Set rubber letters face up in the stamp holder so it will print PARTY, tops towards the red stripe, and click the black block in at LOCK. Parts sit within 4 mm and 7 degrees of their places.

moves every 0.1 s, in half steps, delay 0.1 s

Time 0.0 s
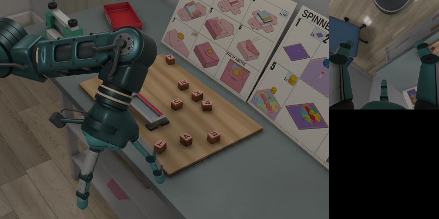C536 R474657415500600500558500581148t500416653i573542653m427542653e422609449

hold
B504500500
B513500500
B527500500
B540500500
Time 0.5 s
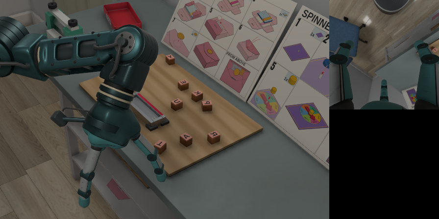C536 R476656418501600500558499581148t500416653i573542653m427542653e425609453

B551500500
B559500500
B565500501
B566500501
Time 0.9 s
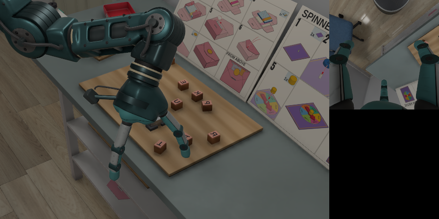C536 R491657439500600500558500581148t500416653i573542653m427542653e439609472

B565500500
B560500500
B553500500
B543500500
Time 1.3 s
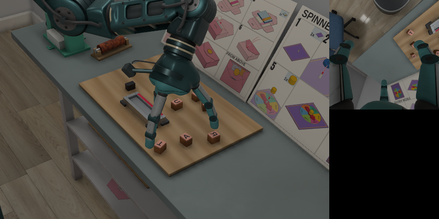C536 R506657459500600500558500581148t500416653i573542653m427542653e453609493

B531500500
B516500500
hold
hold
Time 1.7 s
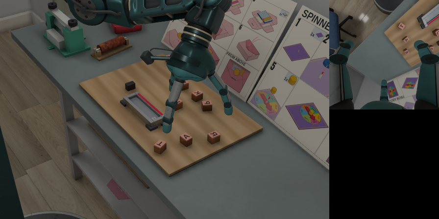C536 R511657467500600499558501581148t500416653i573542653m427542653e458609500

hold
hold
hold
hold
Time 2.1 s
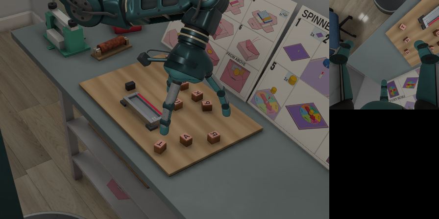C536 R510656465500600500558500581148t500416653i573542653m427542653e458609499

hold
hold
hold
R499500498500488500500t500505500i495497500m505497500
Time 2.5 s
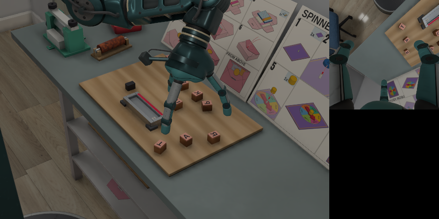C536 R510656466500600500558500581148t500416653i573542653m427542653e458609499

R501500502500472500500t500511500i491495500m509495500
R501500504500440500500t500511500i490494500m510494500
R501500502500412500500t500509500i491495500m509495500
R497500499500398500500t500506500i491495500m509495500
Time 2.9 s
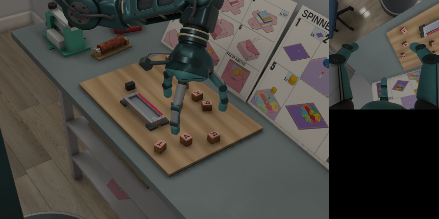C536 R511657466500600500523500597126t500428653i562536653m438536653e453614501

R497500503499400498500t500505500i491495500m509495500
R495508534499422498500t500506500i491495500m509495500
R495520568501448496500t500507500i491495500m509495500
R495528593501460496500t500508500i490495500m510495500
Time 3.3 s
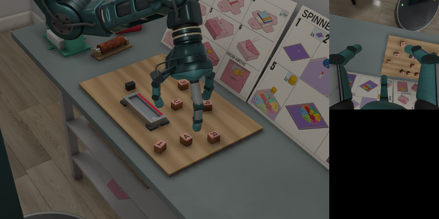C536 R510658472501600500467500594105t500436653i551530653m449530653e443621506

R494530602502462495500t500508500i490494500m510494500
R493528605502462495500t500508500i490494500m510494500
R493528600502462495500t500508500i490494500m510494500
R493530600501460496500t500508500i490494500m510494500
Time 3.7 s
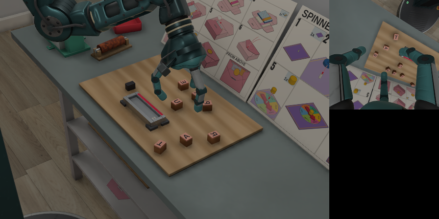C536 R509664493504600502442501582080t500446653i539523653m461523653e433627514

R493530600501460496500t500508500i489494500m511494500
R494528602501460496500t500512500i489494500m511494500
R494528602502460493500t500512500i495497500m505497500
R493528600502460493500t500513500i495497500m505497500
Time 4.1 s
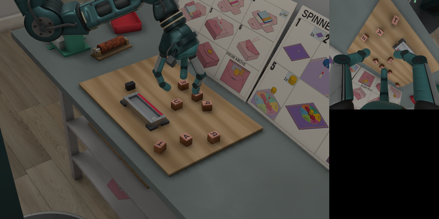C536 R508670514507600503422504562054t500459653i528516653m472516653e426629519

R493530600500460494500t500509499i498499499m502499499
R495528599500462494500t500508497i487492495m513492495
R494530602500460494500t500503500i499499500m501499500
R493528600500460494500t500504499i496498499m504498499
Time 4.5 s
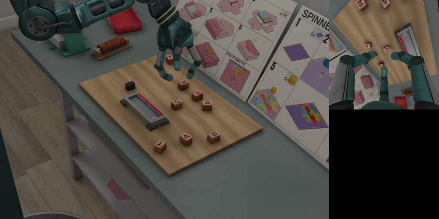C536 R506676535510599505407508537035t500469651i520512650m480512650e421630522

R493528600498460494500t500514496i487492494m513492494
R493528600498462494500t500501501i504502501m496502501
R494528602498460494500
R494528602500460494500
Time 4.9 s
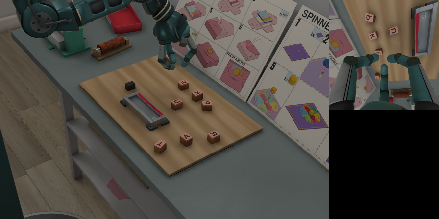C536 R505682556513599505401512509033t500473652i521512651m479512651e421630526

R494528602499462492500
R494530602497462492500
R493528600497460492500
R493528600497460492500
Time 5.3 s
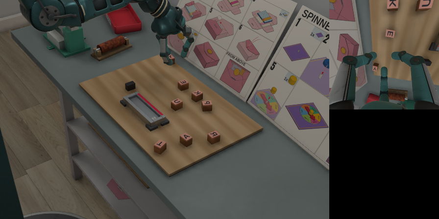C536 R504688577516598507403517481042t500471653i525515652m475515652e424629532

R495528598497462492500
R495528582498468494500
R497526563498476494500
R497516533499486498500
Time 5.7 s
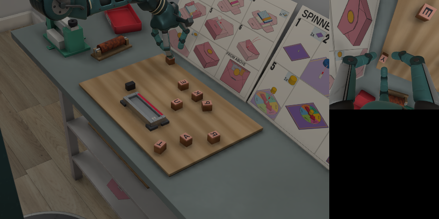C536 R503694595519598509411520459042t500471653i525515652m475515652e428625540

hold
R500500500502500499500
hold
hold
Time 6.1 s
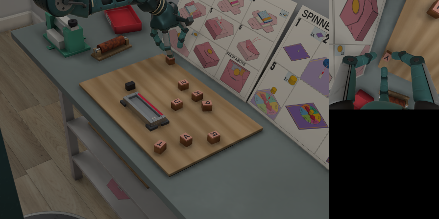C536 R503695596519598509412521457042t500471653i525515652m475515652e429625541

R505516502
R510532505500502500500
R510534505
R505526502t500503500i498499500m502499500
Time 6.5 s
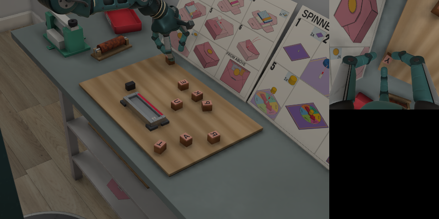C536 R504700597519598509412521458042t500471653i525515652m475515652e432623543

R501516502t500506500i493496500m507496500
R498508501i492495500m508495500
Rt500506500i496498500m504498500
Rt500501499
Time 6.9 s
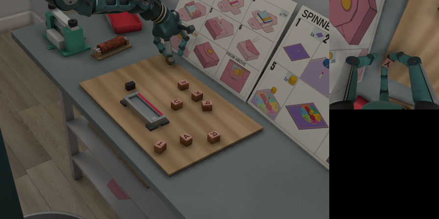C536 R504702597519598509412521458030t500477653i521512653m479512653e433622544

Rt500504498i495497497m505497497
R502496499
R502482499
R499466498500502500500i495497498m505497498
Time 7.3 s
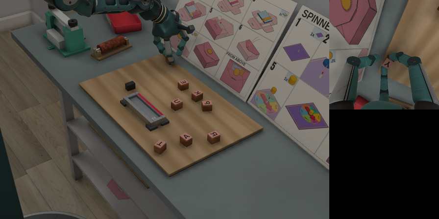C536 R504701597519598509412521458027t500480651i520512652m480512652e432623544

R493466486500510500500
R485476471500518500500
R479486459500528500500
R475490449498536501500
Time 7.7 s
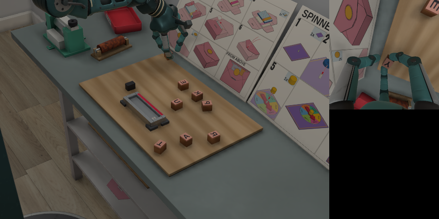C536 R502695592520598507407521469027t500481651i520512652m480512652e427626539

R473490444498540501500
R475492443500538500500
R473494444500538500500
R473494444498538501500
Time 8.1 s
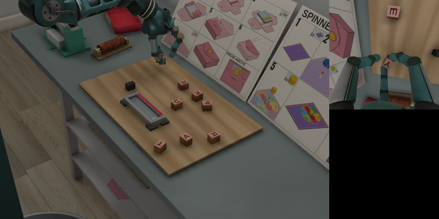C536 R496693580521598502402521496027t500481651i520512652m480512652e420629534

R474494446498540501500
R476496445500540500500
R475498443500538500500
R475498443498538501500
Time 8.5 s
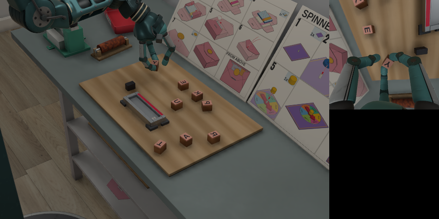C536 R491692568521598496405521523027t500481651i520512652m480512652e415631529

R473498444498538501500
R473498444498538501500
R473500444498540501500
R475500443500540500500
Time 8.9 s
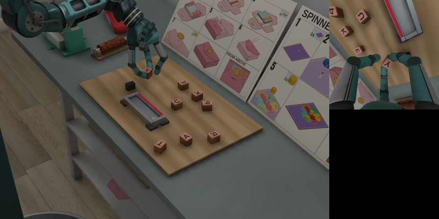C536 R486692556518598490415521548027t500481651i520512652m480512652e412632526

R475502443500538500500
R475504443498538501500
R473506444498538501500
R476506445498538501500
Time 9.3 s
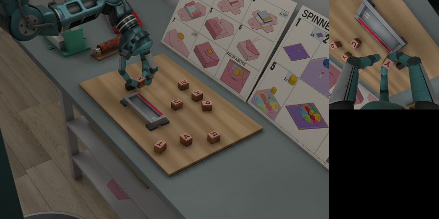C536 R480693544515598485431521569027t500481651i520512652m480512652e409632523

R480508456500532500500
R486510467500522500500
R491508482500512500500
hold
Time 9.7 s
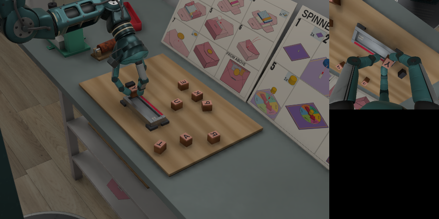C536 R477694537513598483444521580027t500481651i520512652m480512652e408632521

hold
hold
hold
R501508502501500502500
R501516502501502502500
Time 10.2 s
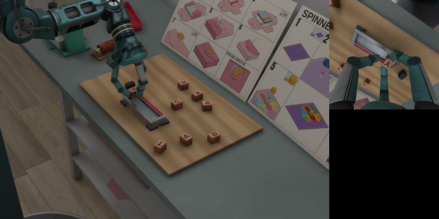C536 R477695537512598483444521581027t500481651i520512652m480512652e408632522

R500516500
R500514500
R499510503
R499506503
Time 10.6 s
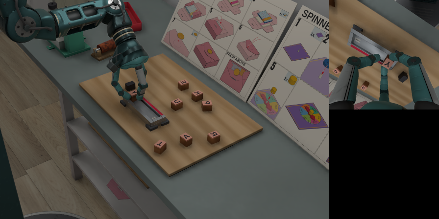C536 R477698537511598483445520581027t500481651i520512652m480512652e409632522

hold
R500502500
hold
R500500500
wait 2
Rt500498501i497498499m503498499
Rt500494501i501501500m499501500
Rt500491501i505503500m495503500
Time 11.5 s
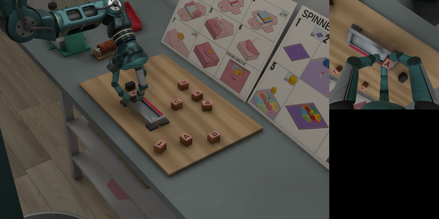C536 R477698537511598483445520581029t500479652i520512652m480512652e409632522

Rt500492501
Ri505503500m495503500
Ri503502501m497502501
R500488500
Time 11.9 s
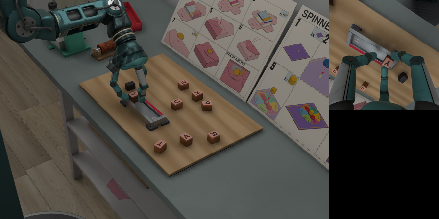C536 R477698537511598483445520581041t500471652i525514652m475514652e409632522

R499472498
R507470483503508501500
R514482461503516503500i499500500m501500500
R522492437506526506500
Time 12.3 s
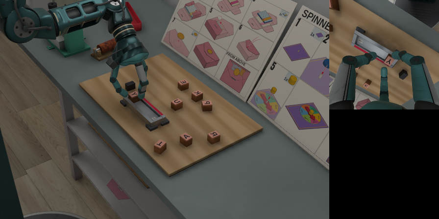C536 R478694534510598484449519584043t500471652i526515653m474515653e409632522

R527498420509534507500
R530502413510538505500
R532504412510538505500
R530504411510538505500
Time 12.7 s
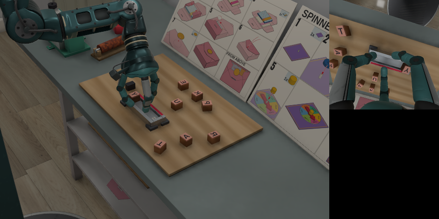C536 R484694517502600490472510595042t500471652i526515653m474515653e415632521

R530504411510538505500
R530506411510538503500
R530508411510538503500
R524508424509532501500
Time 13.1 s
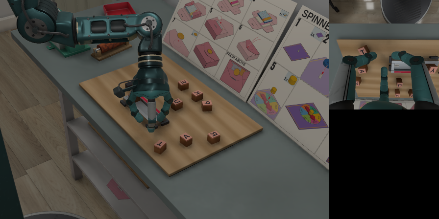C536 R490695498497600499498501600042t500471652i525515653m475515653e426629517

R518508443506524500500
R510506469
R502502489500504500500
hold
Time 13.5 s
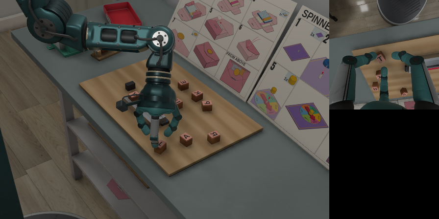C536 R492697491497600503509498600042t500471652i525515653m475515653e431628514

hold
R501510502
R501522502
R501526502
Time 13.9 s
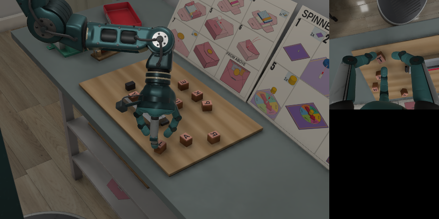C536 R492699491497600502510498600042t500471652i525515653m475515653e431628514

R498522501t500503500i497498500m503498500
R498514501t500505500i495497500m505497500
R500508500t500505500m505497500
Rt500505500i495497500m505497500
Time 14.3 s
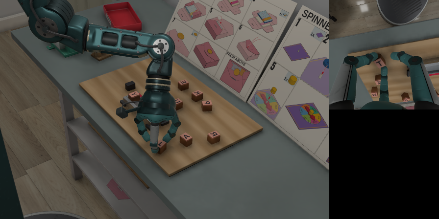C536 R492702491497600502509498600033t500475652i522513653m478512653e432627514

Rt500505500i495497500m505497500
Rt500502499i497498498m504498498
R498496501t500504498i495497497m506496497
R498482501
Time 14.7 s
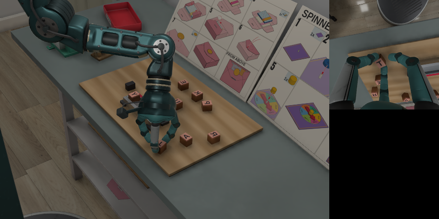C536 R492702491497600502509498600027t500476653i517510651m480511653e432627514

R500468500499500498500t500507498i496498499m507496497
R500474500495506493500
R498490501489512487500
R497498503486518478500
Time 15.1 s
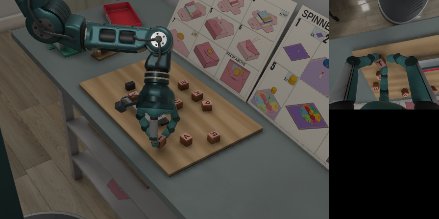C536 R492697491502600499514501599024t500477653i513508650m480511653e429628515

R497500503484522474500
R496500501484524472500
R496502501485524471500
R496502501485524471500
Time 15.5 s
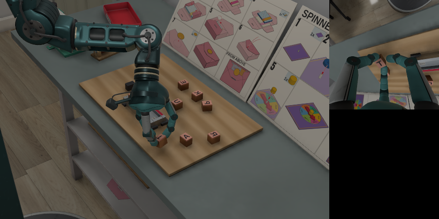C536 R492697491520597486530508595024t500477653i513507650m480511653e421631517

R499502503487522471500
R499500503489520470500
R498502501492522473500
R500500500506540476500
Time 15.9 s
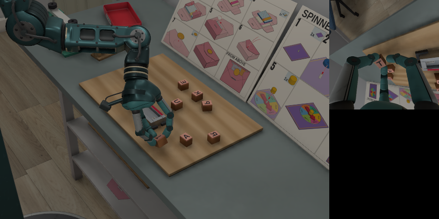C536 R492697491536589474546507588024t500477653i513507650m480511653e415632518

R500500500522562477500
R502500499535582475500
R500500500542596470500
R500500500544600469500
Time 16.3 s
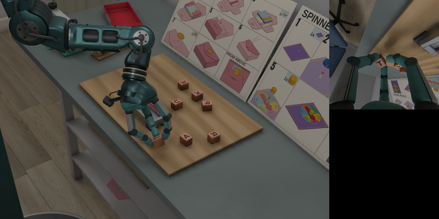C536 R492697491538588472584479550024t500477653i513507650m480511653e420631517

R500498500544602469500
R500498500544602469500
R500500500546602469500
R500500500546602469500
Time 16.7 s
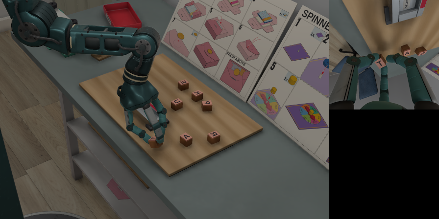C536 R492697491538588472585455474024t500477653i513507650m480511653e421631514

R500500500544602469500
R500500500544604467500
R498500501544602467500
R498500501540590471500
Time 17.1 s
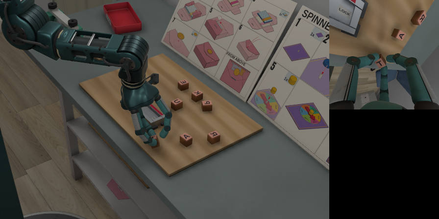C536 R492697491538588472531459414024t500477653i513507650m480511653e414632513

R498498505534574477500
R490486531527552492500
R486472560524534506500
R480476581522524513500
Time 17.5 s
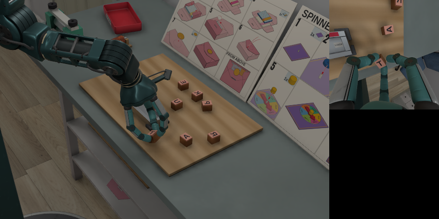C536 R490694497533591476490478403024t500477653i513507650m480511653e408633515

R477490589523524517500
R475498592524526519500
R477496589522528520500
R477498589522528520500
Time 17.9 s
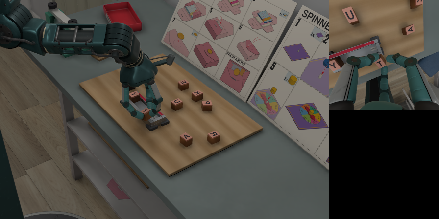C536 R485693516517598486474491404024t500477653i513507650m480511653e406633516

R478498587520528520500
R481498573517524517500
R486496556511518513500
R490498531507510508500
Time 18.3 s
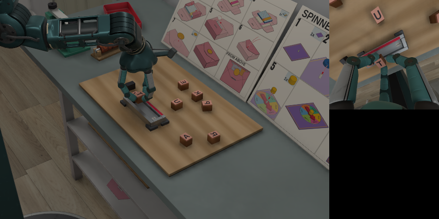C536 R481693531503600496459497409024t500477653i513507650m480511653e406633517

hold
R500500500
hold
R502502499
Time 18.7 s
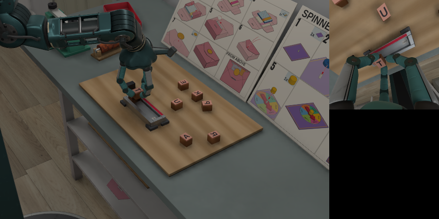C536 R480692533502600497457498410024t500477653i513507650m480511653e406633517

R499510498
R499520496499504498500
R499524496
R500522500
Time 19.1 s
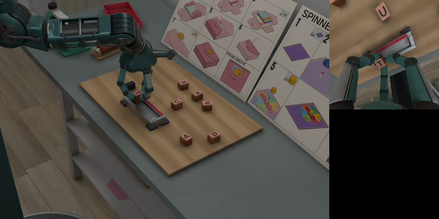C536 R480696532502600497455498410024t500477653i513507650m480511653e405633517

R499516503
R499512503
R498510501
R498506501
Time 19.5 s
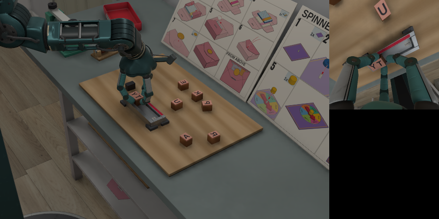C536 R480699533502600497455498410024t500477653i513507650m480511653e405633517

hold
hold
Rt500503499m503498499
Rt500501500m500500501
Rt500499500i501501500m499501500
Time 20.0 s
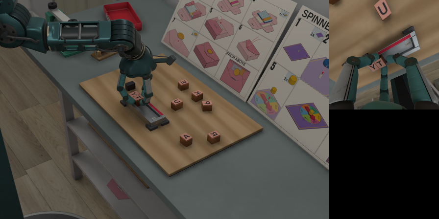C536 R480699533503600497455498410024t500477653i513507650m480512653e405633517

Rt500498500i502501500m498501500
Rt500498499i503502500
Rt500497500i503502500m497502500
Rt500494500i508505501m494503500
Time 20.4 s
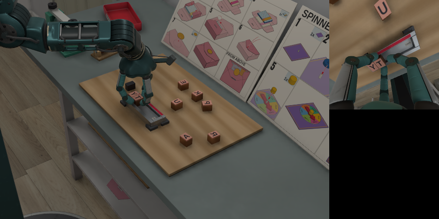C536 R480699533502600497455498410029t500474653i515509650m479512653e405633517

Ri509505502m493504500
hold
Rm496502500
R500492500t500501500i502501501
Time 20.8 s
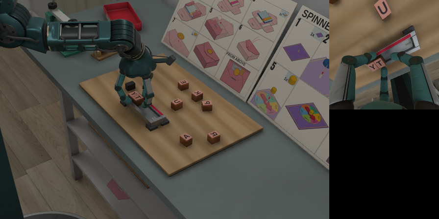C536 R480699533502600497455498410043t500469653i524514652m473516652e405633517

R500476500
R512470492497500499500i501501500m501499500
R534476477495500498500m503499500
R561488461492502494500
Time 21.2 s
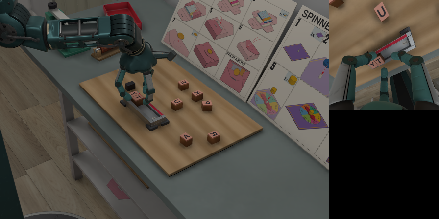C536 R483694531503600495456497410043t500470653i525514652m473516652e407633517

R580496446487504492500
R592500437483504489500
R596500436483502489500
R593500435483502489500
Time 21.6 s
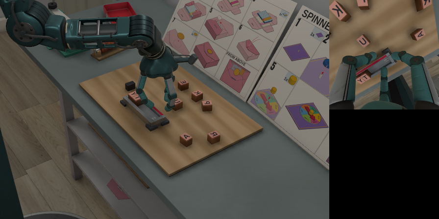C536 R501694518510598485453491412042t500470653i525514652m474515652e421631516

R593500435483502489500
R592502435483504489500
R594504437483504489500
R582506443486502490500
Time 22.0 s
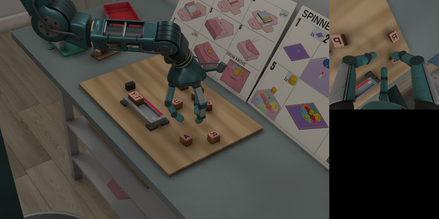C536 R520694504516595473450484415042t500470653i525514652m474515652e438625513

R565508456489502493500
R541508473492502496500
R519502489497500497500
hold
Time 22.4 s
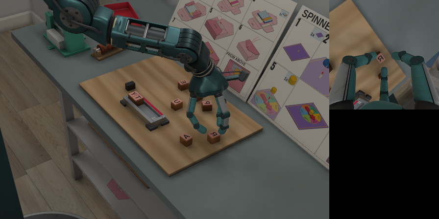C536 R530696498519593468449481416042t500470653i525514652m474515652e448619510

R496500501
hold
hold
R502510495
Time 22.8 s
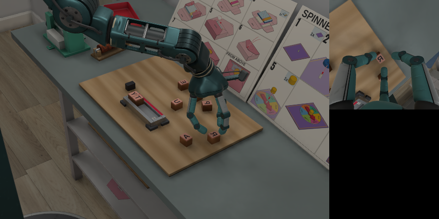C536 R530696498519593468449482416042t500470653i525514652m474515652e447619510

R505522490500498500500
R504526492
R503520497t500503500i498499500m502499500
R500514500t500506500i493496500m507496500
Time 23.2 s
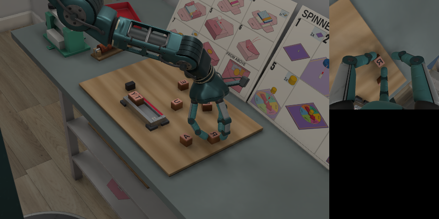C536 R531700496519593468450481416041t500471653i525514652m475515652e451617509

R500508500i492495500m509495500
Rt500506500i496498500m504498500
Rt500501500
Rt500505498i497498498m504498498
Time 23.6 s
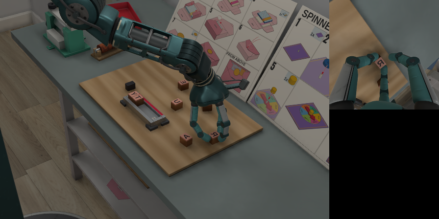C536 R531701496520593468450481416030t500476653i519511652m479512653e451617509

R498496501i496498498m506496497
R500482500t500506498i495497498m507496497
R497466503
R478462514
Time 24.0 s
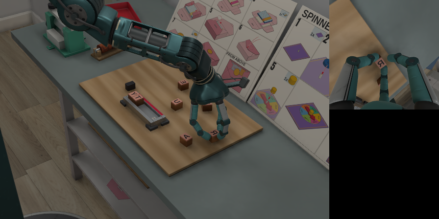C536 R531698496520593468450482415025t500477653i514508650m480512652e449618509

R454470531500498500500
R430476546
R416480556498498501500
R409484560498496501500
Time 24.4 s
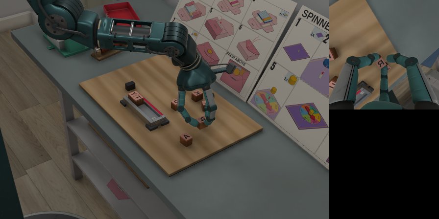C536 R518692505520593468451482415024t500477653i514508650m480512652e432627514

R410488562
R410492562501496502500
R411494560
R409498560500498500500
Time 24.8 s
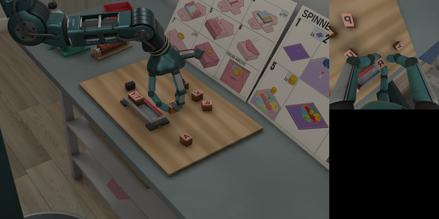C536 R499690518521593469453481414024t500477653i514508650m480512652e413632517

R413502559500498500500
R428508549500496500500
R449510535
R473508518
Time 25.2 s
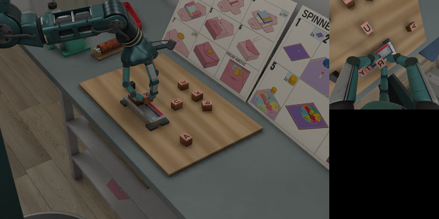C536 R484691528522592469455481413024t500477653i514508650m480512652e399633516

hold
hold
hold
R502512499501498502500
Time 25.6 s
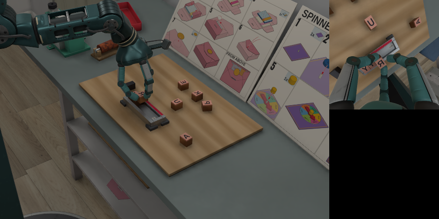C536 R483691529522593469455481413024t500477653i514508650m480512652e398633516

R503522501501496502500
R501524502500496500500
R501520502
R498518501
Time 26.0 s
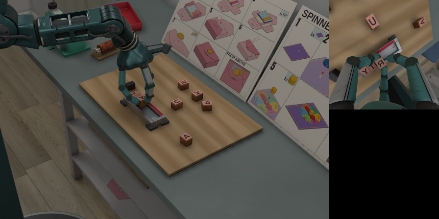C536 R483696529522593469457481412024t500477653i514508650m480512652e399633516

R499514503
R499508503
R498504501m507497498
R500502500m507498498
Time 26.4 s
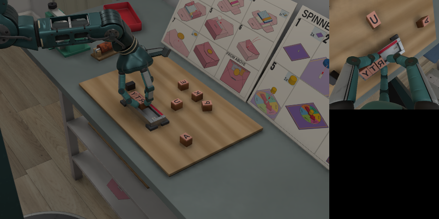C536 R483698529522593470457481412024t500477653i514508650m480512652e399633516

Rt500504498m507498498
Rm507498497
Rm507498497
Rt500503499m505498498
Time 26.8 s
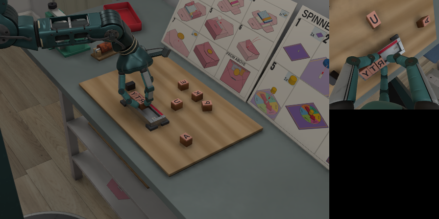C536 R483698529522593470457481412024t500477652i514508650m480512652e399633516

Rt500501500m502499500
Rt500499500m499500500
Ri501501500m499501500
Rt500498500i502501500m498501500
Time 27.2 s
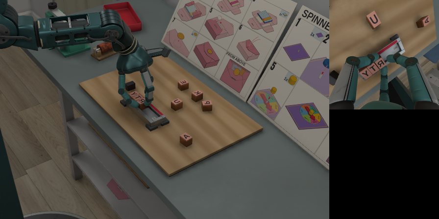C536 R483698529522593470457481412026t500476652i514508650m479512653e399633516

Rt500497500i503502500m498501500
Rt500494500i507504501m495503500
Rt500493500i508505501m495503500
Rt500493501i507504502m495503500
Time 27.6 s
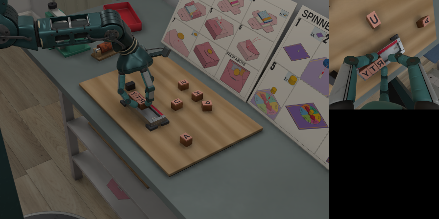C536 R483698529522593470457481412035t500473652i520511651m476514652e399633516

Ri505503502
R500500500t500498500m497502500
R500484500t500502500m497502501
R503470497i501501500
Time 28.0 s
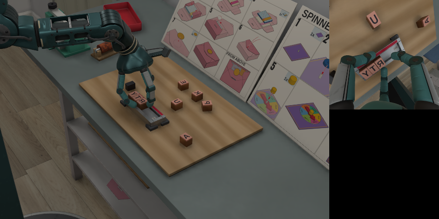C536 R483697529522593470457481412044t500469652i524514653m473516652e399633516

R517472481505508502500m501499501
R536484464513516506500t500501500m502499500
R556496444519522510500
R571502430523528511500m502499500
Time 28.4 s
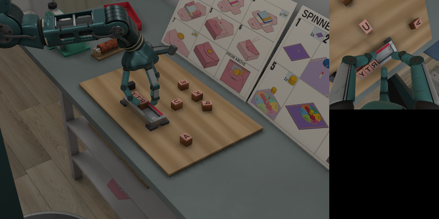C536 R489693523515596475449486415043t500470653i525514652m473515653e406633517

R575504424525530510500
R574506422524530508500
R572508423525530506500
R569508426525530506500
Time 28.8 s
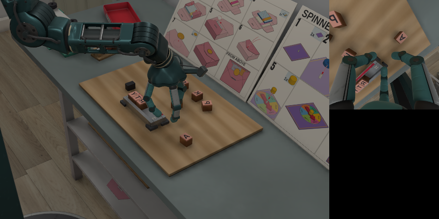C536 R504695507505599491433497426042t500471653i525515652m475515653e425630512

R559510439520524503500
R542510457515518501500
R522508477
R506502494502504499500
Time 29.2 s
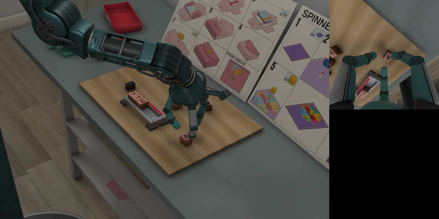C536 R514697498503600503423504436042t500471653i525515652m475515653e437624505

R498500501
hold
hold
hold
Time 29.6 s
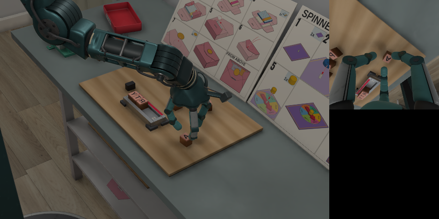C536 R513696498503600502423504436042t500471653i525515652m475515653e437624505

R500512500
R501522502
R501524502
R501520502t500503500i498499500m503498500
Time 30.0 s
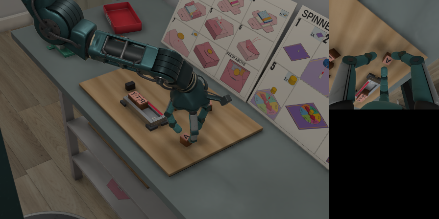C536 R514700498503600502423504436042t500471653i525515652m475515653e438624505

R500514500t500508500i496498500m505497500
R500508500t500505500
Rt500505500i496498500m505497500
R500502500t500504500i496497500m505497500
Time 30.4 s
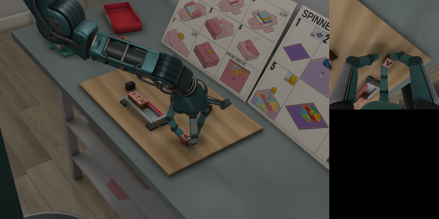C536 R514702498503600502423504436031t500477653i522513653m479512653e439623505

R500500500t500501500i499499500m502499500
R500496500t500503498i495497497m505497497
R498482501i494497497m506497496
R500466500500498500500m506497497
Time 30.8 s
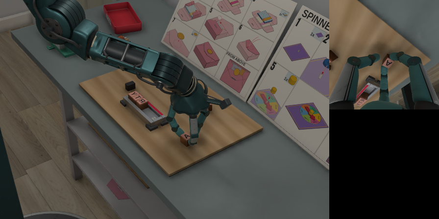C536 R514701498503600502423504436027t500481651i521512652m481511652e438624505

R500460500497490497500
R498462501493480492500
R496466501492474488500
R498468501490470489500
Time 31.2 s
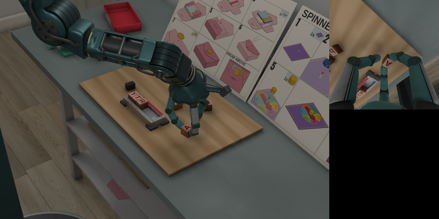C536 R514693498508600499431505427026t500481651i521512652m481511652e435626506

R500480500491450493500
R500494500491426499500
R502500499489404504500
R504500499487392505500
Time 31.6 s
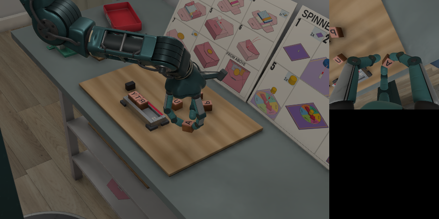C536 R513690498512599496474500404026t500481651i521512652m481511652e440623504

R502500499487386505500
R500498500487384505500
R501498502487384505500
R501498502487384505500
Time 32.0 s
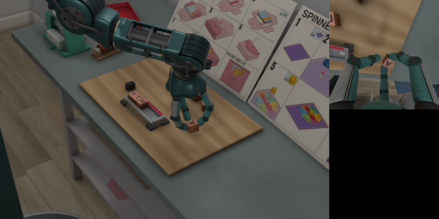C536 R514690498512599496552490415026t500481651i521512652m481511652e455613502

R501498502487384505500
R501498502487384505500
R501500502487384505500
R499500503487384505500
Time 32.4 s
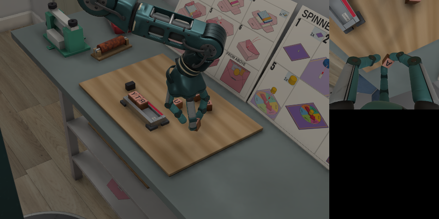C536 R514690498512599497598488482026t500481651i521512652m481511652e464605506

R498500501486384503500
R498500501484386504500
R498500501484386504500
R501500502486384503500
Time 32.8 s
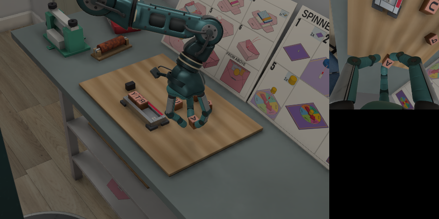C536 R514690498512599497579492560026t500481651i521512652m481511652e458612514

R498500501486384503500
R497500499484386504500
R497500499486396503500
R495500504489410504500
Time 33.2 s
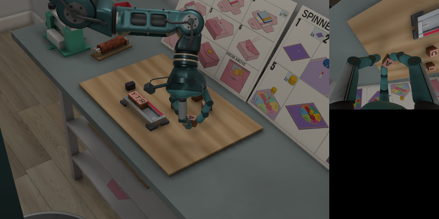C536 R514690498512599497512502599026t500481651i521512652m481511652e444622517

R473502527491432505500
R448504550494454506500
R430506565496462508500
R426506571499464509500
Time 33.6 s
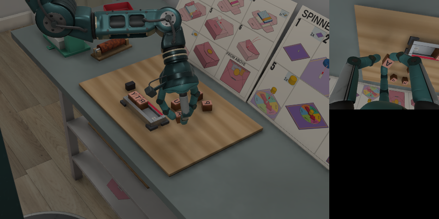C536 R505691506508600496472506596026t500481651i521512652m481511652e430628519

R423508574499462509500
R426506571499462509500
R438506558501468508500
R454506544502476506500
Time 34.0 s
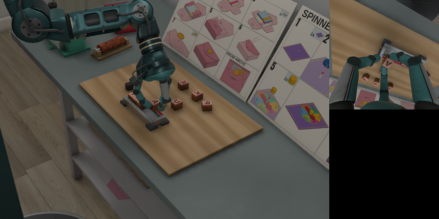C536 R490692520504600497448505585026t500481651i521512652m481511652e415632520

R473504525501486504500
hold
hold
hold
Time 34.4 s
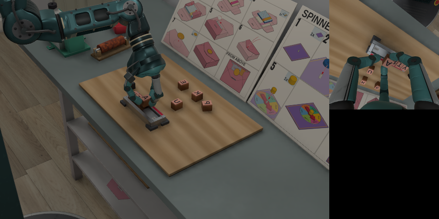C536 R486692524502600497443504582026t500481651i521512652m481511652e412632520

hold
R503512501
R503522501498500501500
R503524501
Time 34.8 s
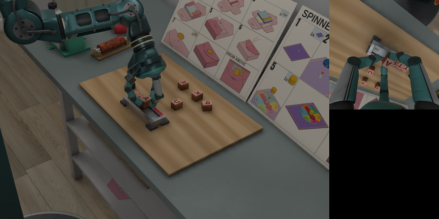C536 R487695524502600497443504582026t500481651i521512652m481511652e413632520

R501520502
R499516503
R499512503
R499508503
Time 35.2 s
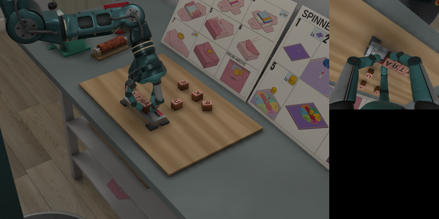C536 R487698524502600496443504582026t500481651i521512652m481511652e413632521

R498506501
R500502500
hold
hold
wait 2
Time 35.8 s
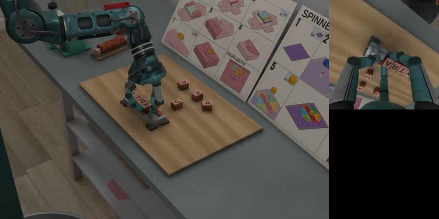C536 R487699524502600496443504582026t500481651i521512652m481511652e413632521

Ri495497498m505497498
Rt500496501i498499499m501499499
Rt500492502i502501500m496502500
Rt500490501i504502500m494504500
Rt500493501i504503500m494503500
hold
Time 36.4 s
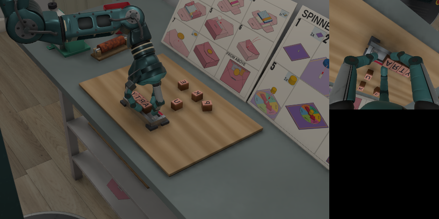C536 R487699524502600496443504582039t500472652i524514652m476514652e413632521

R500494500m497502500
R500480500m498501501
R507470502499504498500
R527474505497514497500m501500500
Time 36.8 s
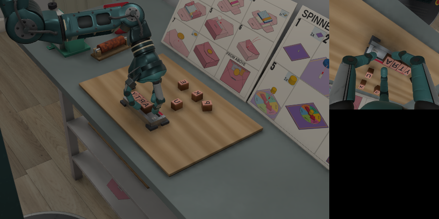C536 R487696524502600496444504583043t500471652i526515652m473515653e413632521

R552484509496524495500
R570494511496534495500
R576498511495536493500
R572498510495534493500
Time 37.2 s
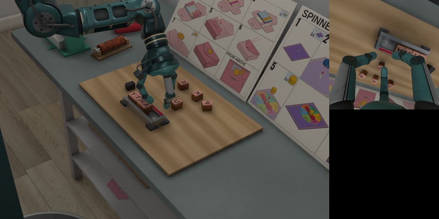C536 R500694526505600493463509592042t500471652i526515652m474515652e428628526

R557498510497542492500
R529498504501564491500
R509498501503586490500
R500500500507604489500
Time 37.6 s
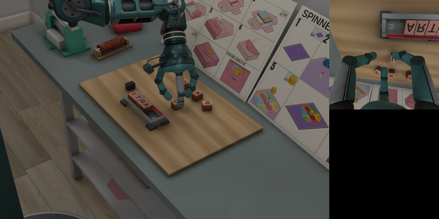C536 R507693527507599490506510599042t500471652i526515652m474515652e444621531

R502500499507612489500
R502500499509616488500
R502498499509616488500
R499498498509616488500
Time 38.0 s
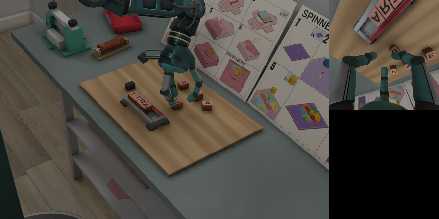C536 R508694527507599490576501565042t500471652i526515652m474515652e457611530

R499498498509616488500
R499498498509614488500
R499500498509614490500
R500500500509616490500
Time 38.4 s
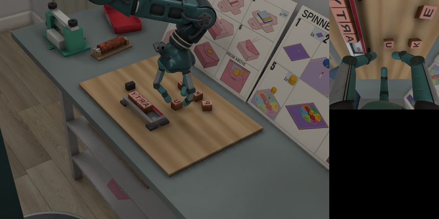C536 R507693527507599490599492488042t500471652i526515652m474515652e460610524

R500500500509616488500
R498500501509616488500
R497500499509616488500
R498500501509614488500
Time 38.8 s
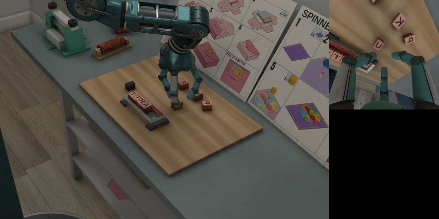C536 R508693527507599490557488419042t500471652i526515652m474515652e450618518

R498502501509616488500
R498502501508616487500
R498500501507612489500
R498500501507604489500
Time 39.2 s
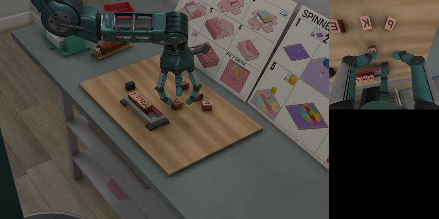C536 R507693527506599490479491403042t500471652i526515652m474515652e434626517

R509502501507588491500
R536506504507564495500
R563508509507544502500
R581510512508536504500
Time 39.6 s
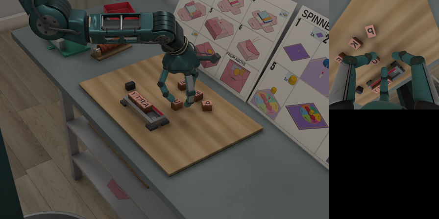C536 R514694528504600492434497425042t500471652i526515652m474515652e435626518

R578512510508534504500
R565510509505528502500
R543508506505520502500
R520504503
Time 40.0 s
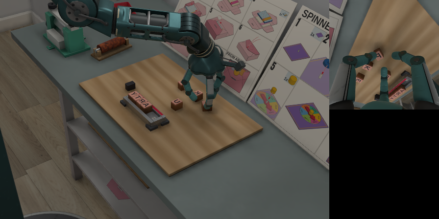C536 R527697530500600496420498439042t500471652i526515652m474515652e450618519

hold
R500500500499500498500
R500498500
hold
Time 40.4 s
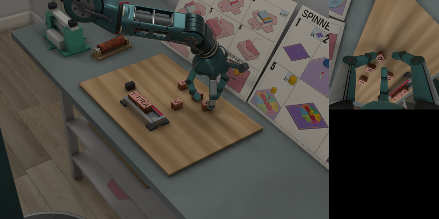C536 R528697530501600497420498441042t500471652i526515652m474515652e451617519

hold
R498512501500502500500
R499522498
R500524500
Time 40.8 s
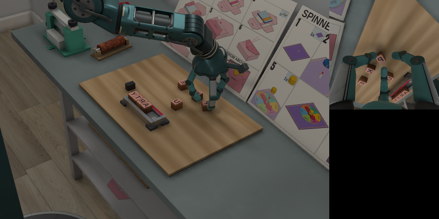C536 R528699530500600497419498441042t500471652i526515652m474515652e452617519

R502520499t500503500i498499500m502499500
R500516500t500505500i493496500m507496500
R500508500t500505500i491495500m509495500
R500502500t500505500i496498500m504498500
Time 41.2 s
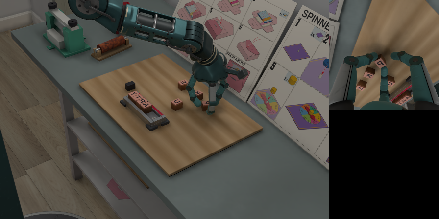C536 R528702530500600497419498441032t500475653i521512652m479512653e454615519

Rt500501500i496498500
Rt500504498i497499498m504498498
R500496500t500504498i496498498m506496497
R500482500t500505498i496498498m507496497
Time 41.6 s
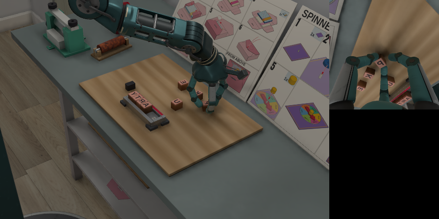C536 R528702530501600497419498441027t500477652i517510651m480512652e454615519

R497466499
R476462494500492500500
R453466487500484500500
R429474481501474502500
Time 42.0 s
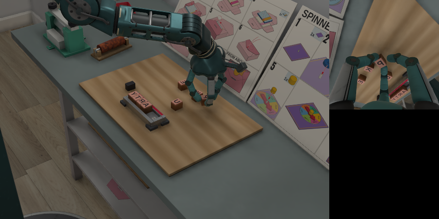C536 R524695529501600497422499437025t500477652i514508650m480511652e445621518

R417478477501470502500
R410484475500466500500
R408488475500466500500
R408494475501466502500
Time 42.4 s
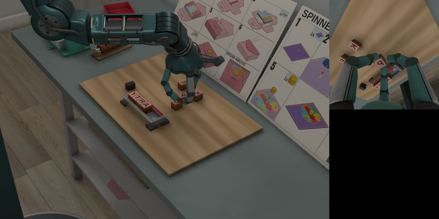C536 R506691524502600497439499421025t500477652i514508650m480511652e428629515

R413500476499466503500
R427508479499472503500
R448512485501480502500
R472510493501490502500
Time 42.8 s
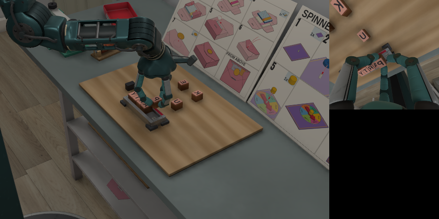C536 R491692520502600497456499410025t500477652i514508650m480511652e416632515

hold
hold
hold
R500510500
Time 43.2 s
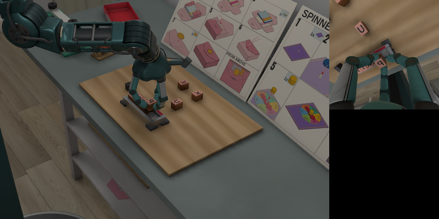C536 R490693520502600497457498410025t500477652i514508650m480511652e416632515

R497520499497500499500
R497524499
R500522500
R501518502
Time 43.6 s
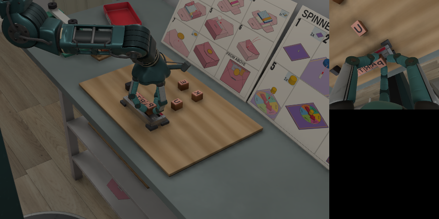C536 R489697519502600496457497410025t500477652i514508650m480511652e416632515

R499512503
R499508503
hold
R500502500
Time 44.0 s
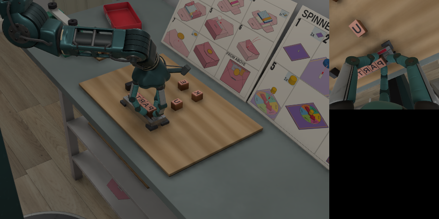C536 R489699520502600496457497410025t500477652i514508650m480511652e416632515

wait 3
Rt500502499m503498499
Rt500499500m501500500
Ri501501500m499500500
Rt500498500i502501500m498501500
Rt500498500i503502500m498501500
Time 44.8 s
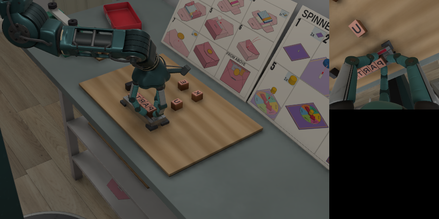C536 R489699520502600496457498410027t500475652i515508650m480512652e416632515

Rt500497500i503502500m497502500
Rt500495500i504502500m496502500
Rm496503500
Rt500496500m496502500
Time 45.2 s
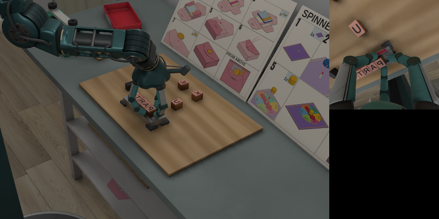C536 R489699520502600496457498410034t500471652i518511650m477514652e416632515

Rt500498500m499501500
R500492500t500502500
R500476500
R495468510499500498500i503502501
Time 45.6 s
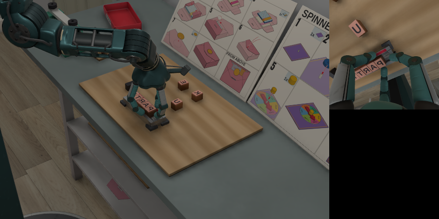C536 R489698520502600496457497410038t500470652i519511650m475515652e415632515

R485476531497500497500i504503501
R473488556494500496500i505503501
R466496578492500496500t500499500i503502501
R461498588492500494500i502501501
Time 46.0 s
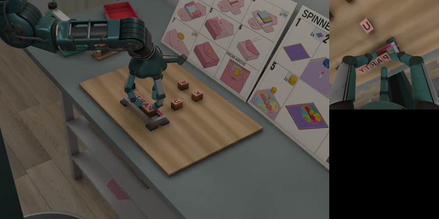C536 R486694527504600493457496410040t500471652i524514651m475515652e408633517

R460500591491500493500
R460502589491500493500
R460506589492502494500
R464512579494502494500
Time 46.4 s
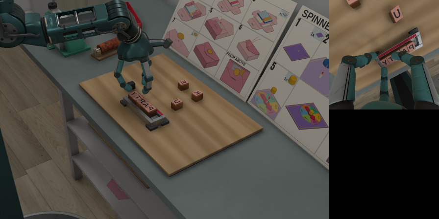C536 R478694546509599486456491411042t500471652i525514652m475515652e402633517

R472516563496500495500
R481514541
R492506518500500500500
hold
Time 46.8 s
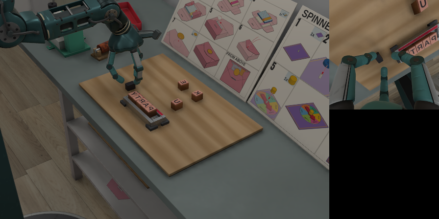C536 R472696557512598483456490411042t500471652i525514652m475515652e402633517

hold
hold
hold
R502512499
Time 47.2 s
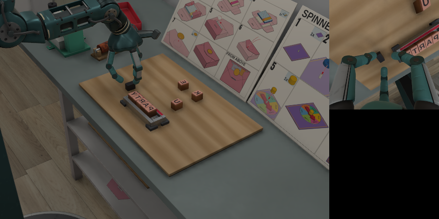C536 R472696557511598483455490411042t500471652i525514652m475515652e402633517

R505522496
R505524496
R501520497t500502500i498499500m502499500
R500516500t500507500i494496500m506496500
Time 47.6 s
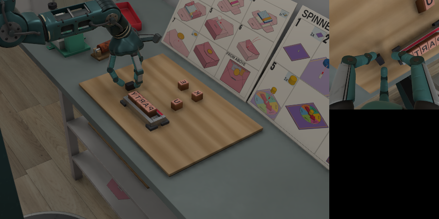C536 R473700557511598483455490411042t500471652i525514652m475515652e403633517

R500510500t500501500i499500500m501499500
Rt500504499i495497498m505497498
Rt500503500i497499500m503498500
hold
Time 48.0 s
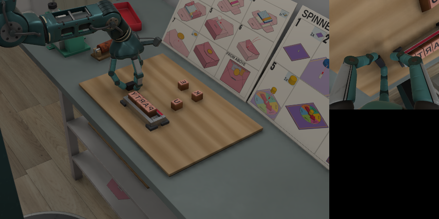C536 R473702557511598483455490411032t500475652i521512651m479512651e403633517

R500496500t500498501i498499501m498501501
R499480498t500501500i501500500m501500500
R501464496t500504499i497498499m505497498
R511450477t500506498i496498498m507496498
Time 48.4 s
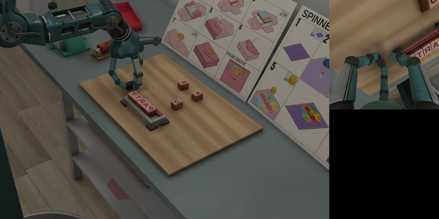C536 R473699556511598483456490411031t500475653i519511652m479512652e402633517

R522448454
R533464427i497498499
R542486411
R546496403498498501500
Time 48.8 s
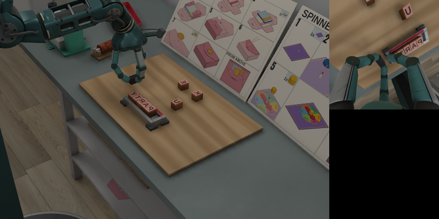C536 R478691545511598483456490411025t500477652i515509650m480512652e402633517

R546498403
R545498405
R544500408
R534506424
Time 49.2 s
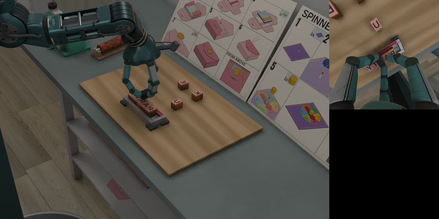C536 R488691525511598483456490411025t500477652i514508650m480512652e408633517

R525510444
R515508469
hold
hold
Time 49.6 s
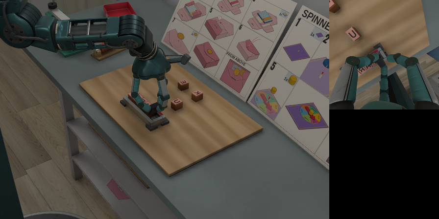C536 R492692515511598483456489411025t500477652i514508650m480512652e412632516

hold
hold
R499508503497496499500
R498516505497492497500
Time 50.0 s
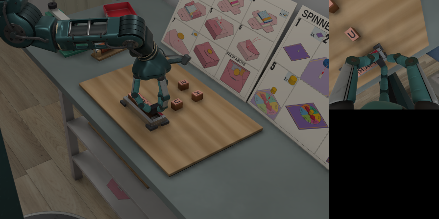C536 R492692515512598482456489411025t500477652i514508650m480512652e412632516

R496520506497494497500
R497518503
R498516501
R500516500
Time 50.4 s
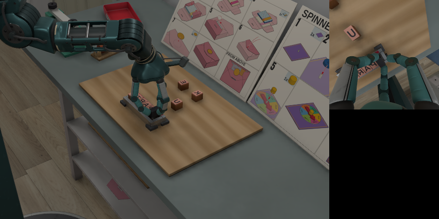C536 R492696516514597481459488409025t500477652i514508650m480512652e411632516

R502512499
R500508500
R500504500
hold
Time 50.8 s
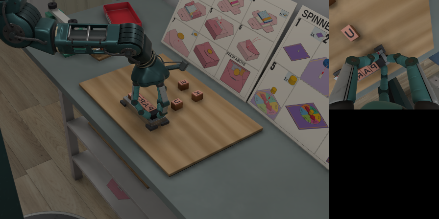C536 R492698516514597481459488409025t500477652i514508650m480512652e411632516

hold
Rt500502500m503498499
Rt500501500m500500501
Rt500499500i501501500m499501500
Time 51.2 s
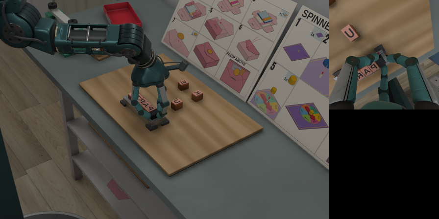C536 R492698516514597481459488409025t500477652i514508650m480512653e411632516

Rt500498500i502501500m499501500
Rt500497499i503502500m498501499
Rt500497500i503502500m497502500
Rt500497500
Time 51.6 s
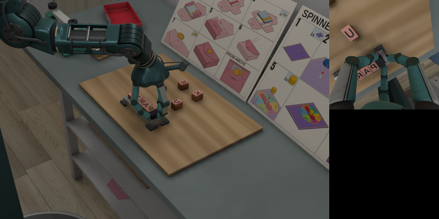C536 R492698516514597481459488409029t500475652i516509650m478512652e411632516

Rt500497500m497502500
R500494500
R500484500
R498480501503502501500t500503501i500500502m503498500
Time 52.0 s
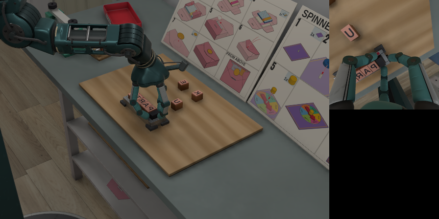C536 R492697516514597481459488409035t500472652i518510650m476514652e411632516

R495484504503506503500
R495492504503506503500t500504500m504498500
Rt500505500m504498500
Rt500503500m502499500
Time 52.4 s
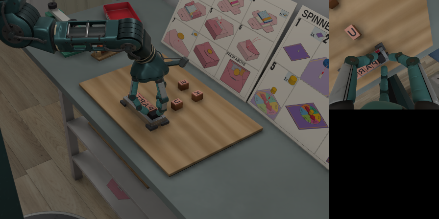C536 R491695517512598483457489410030t500475652i518510652m479512652e411632516

Rt500510496i487493494m512493494
Rt500502500i499499500m501499500
Rt500503501i498499501m502499501
Ri501501503m499501503
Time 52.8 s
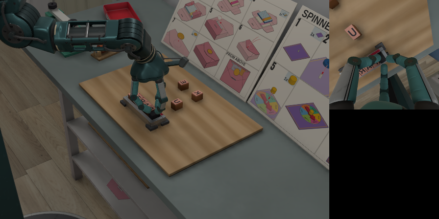C536 R491695517511598483457489410017t500482651i513507650m485509650e411632516

Rt500504500i498499501m502499501
Rt500505500i496498500m504498500
Rt500505500i496498500m504498500
Rt500505500i496498500m504498500
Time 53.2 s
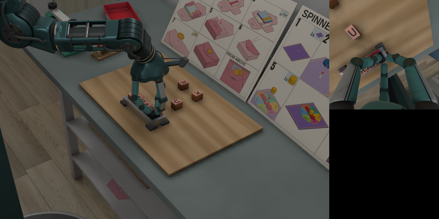C536 R491695517512598483457489410012t500486652i512507652m486508652e411632516

Rt500505500i496498500m504498500
Rt500505500i496497500m504498500
Rt500505500i496497500m504498500
Rt500505500i496498500m504497500
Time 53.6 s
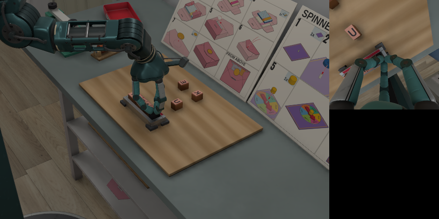C536 R491695517512598483457489410002t500491653i508504653m491505653e411632516

Rm505497500
R500504500t500503499i496498498m503498499
R500510500t500506497i492496496m506497497
R500514500
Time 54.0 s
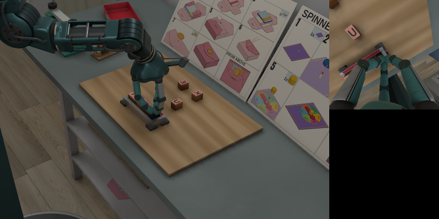C536 R491695517512598483457489410000t500493654i507504654m492504654e411632516

R497520499500500500500t500518490i478487485m520488486
R497526497t500529480i465480468m533481470
R495530498t500534474i459477457m539478460
R494530496
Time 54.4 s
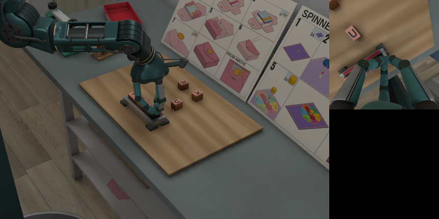C536 R492696517513598483457491410000t500495652i506503653m494503652e411632516

hold
hold
R495508498
R495486498t500532476i461477459m537479462
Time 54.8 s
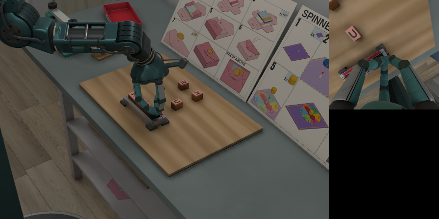C536 R491696517513598484457491410000t500495652i505503653m494503652e411632516

R497460499t500520485i472484474m526485476
R500436500t500495496i498499493m501499494
R498420501t500479500i519511499m481511500
R498414501t500479501i521512501m479512502
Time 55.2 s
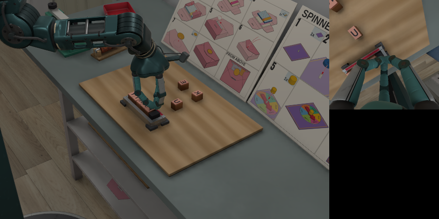C536 R491687517512598483457490410000t500492650i506504651m493504650e411632516

R500420500t500481503
R502434499t500491501
R502460499
hold
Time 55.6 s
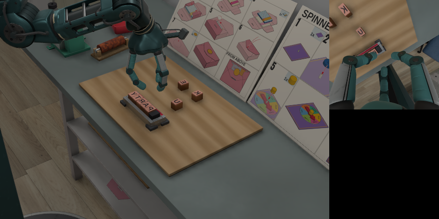C536 R491672517512598483457490410043t500470653i526515653m474515653e413632516

hold
hold
hold
hold
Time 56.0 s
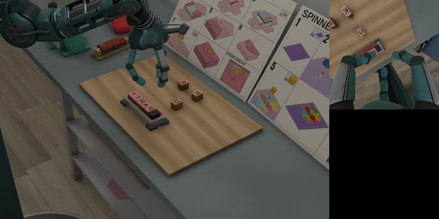C536 R491671517512598483457489410044t500469653i526515653m473515653e413632516

R502500499
hold
hold
hold
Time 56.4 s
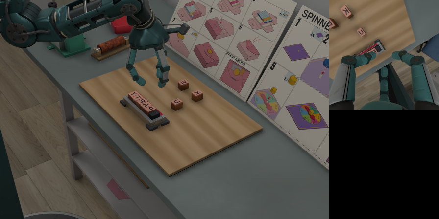C536 R491671517512598483457489410045t500469653i526515653m473515653e413632516

hold
hold
hold
hold
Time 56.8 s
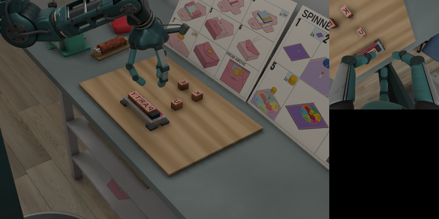C536 R491671517512598483457489410045t500469653i526515653m473515653e413632516

hold
hold
hold
hold
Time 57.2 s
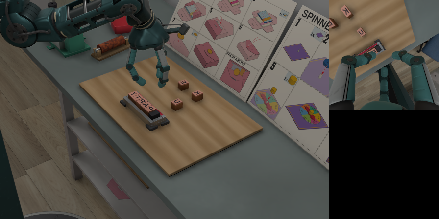C536 R491671517512598483457489410045t500469653i526515653m473515653e413632516

done
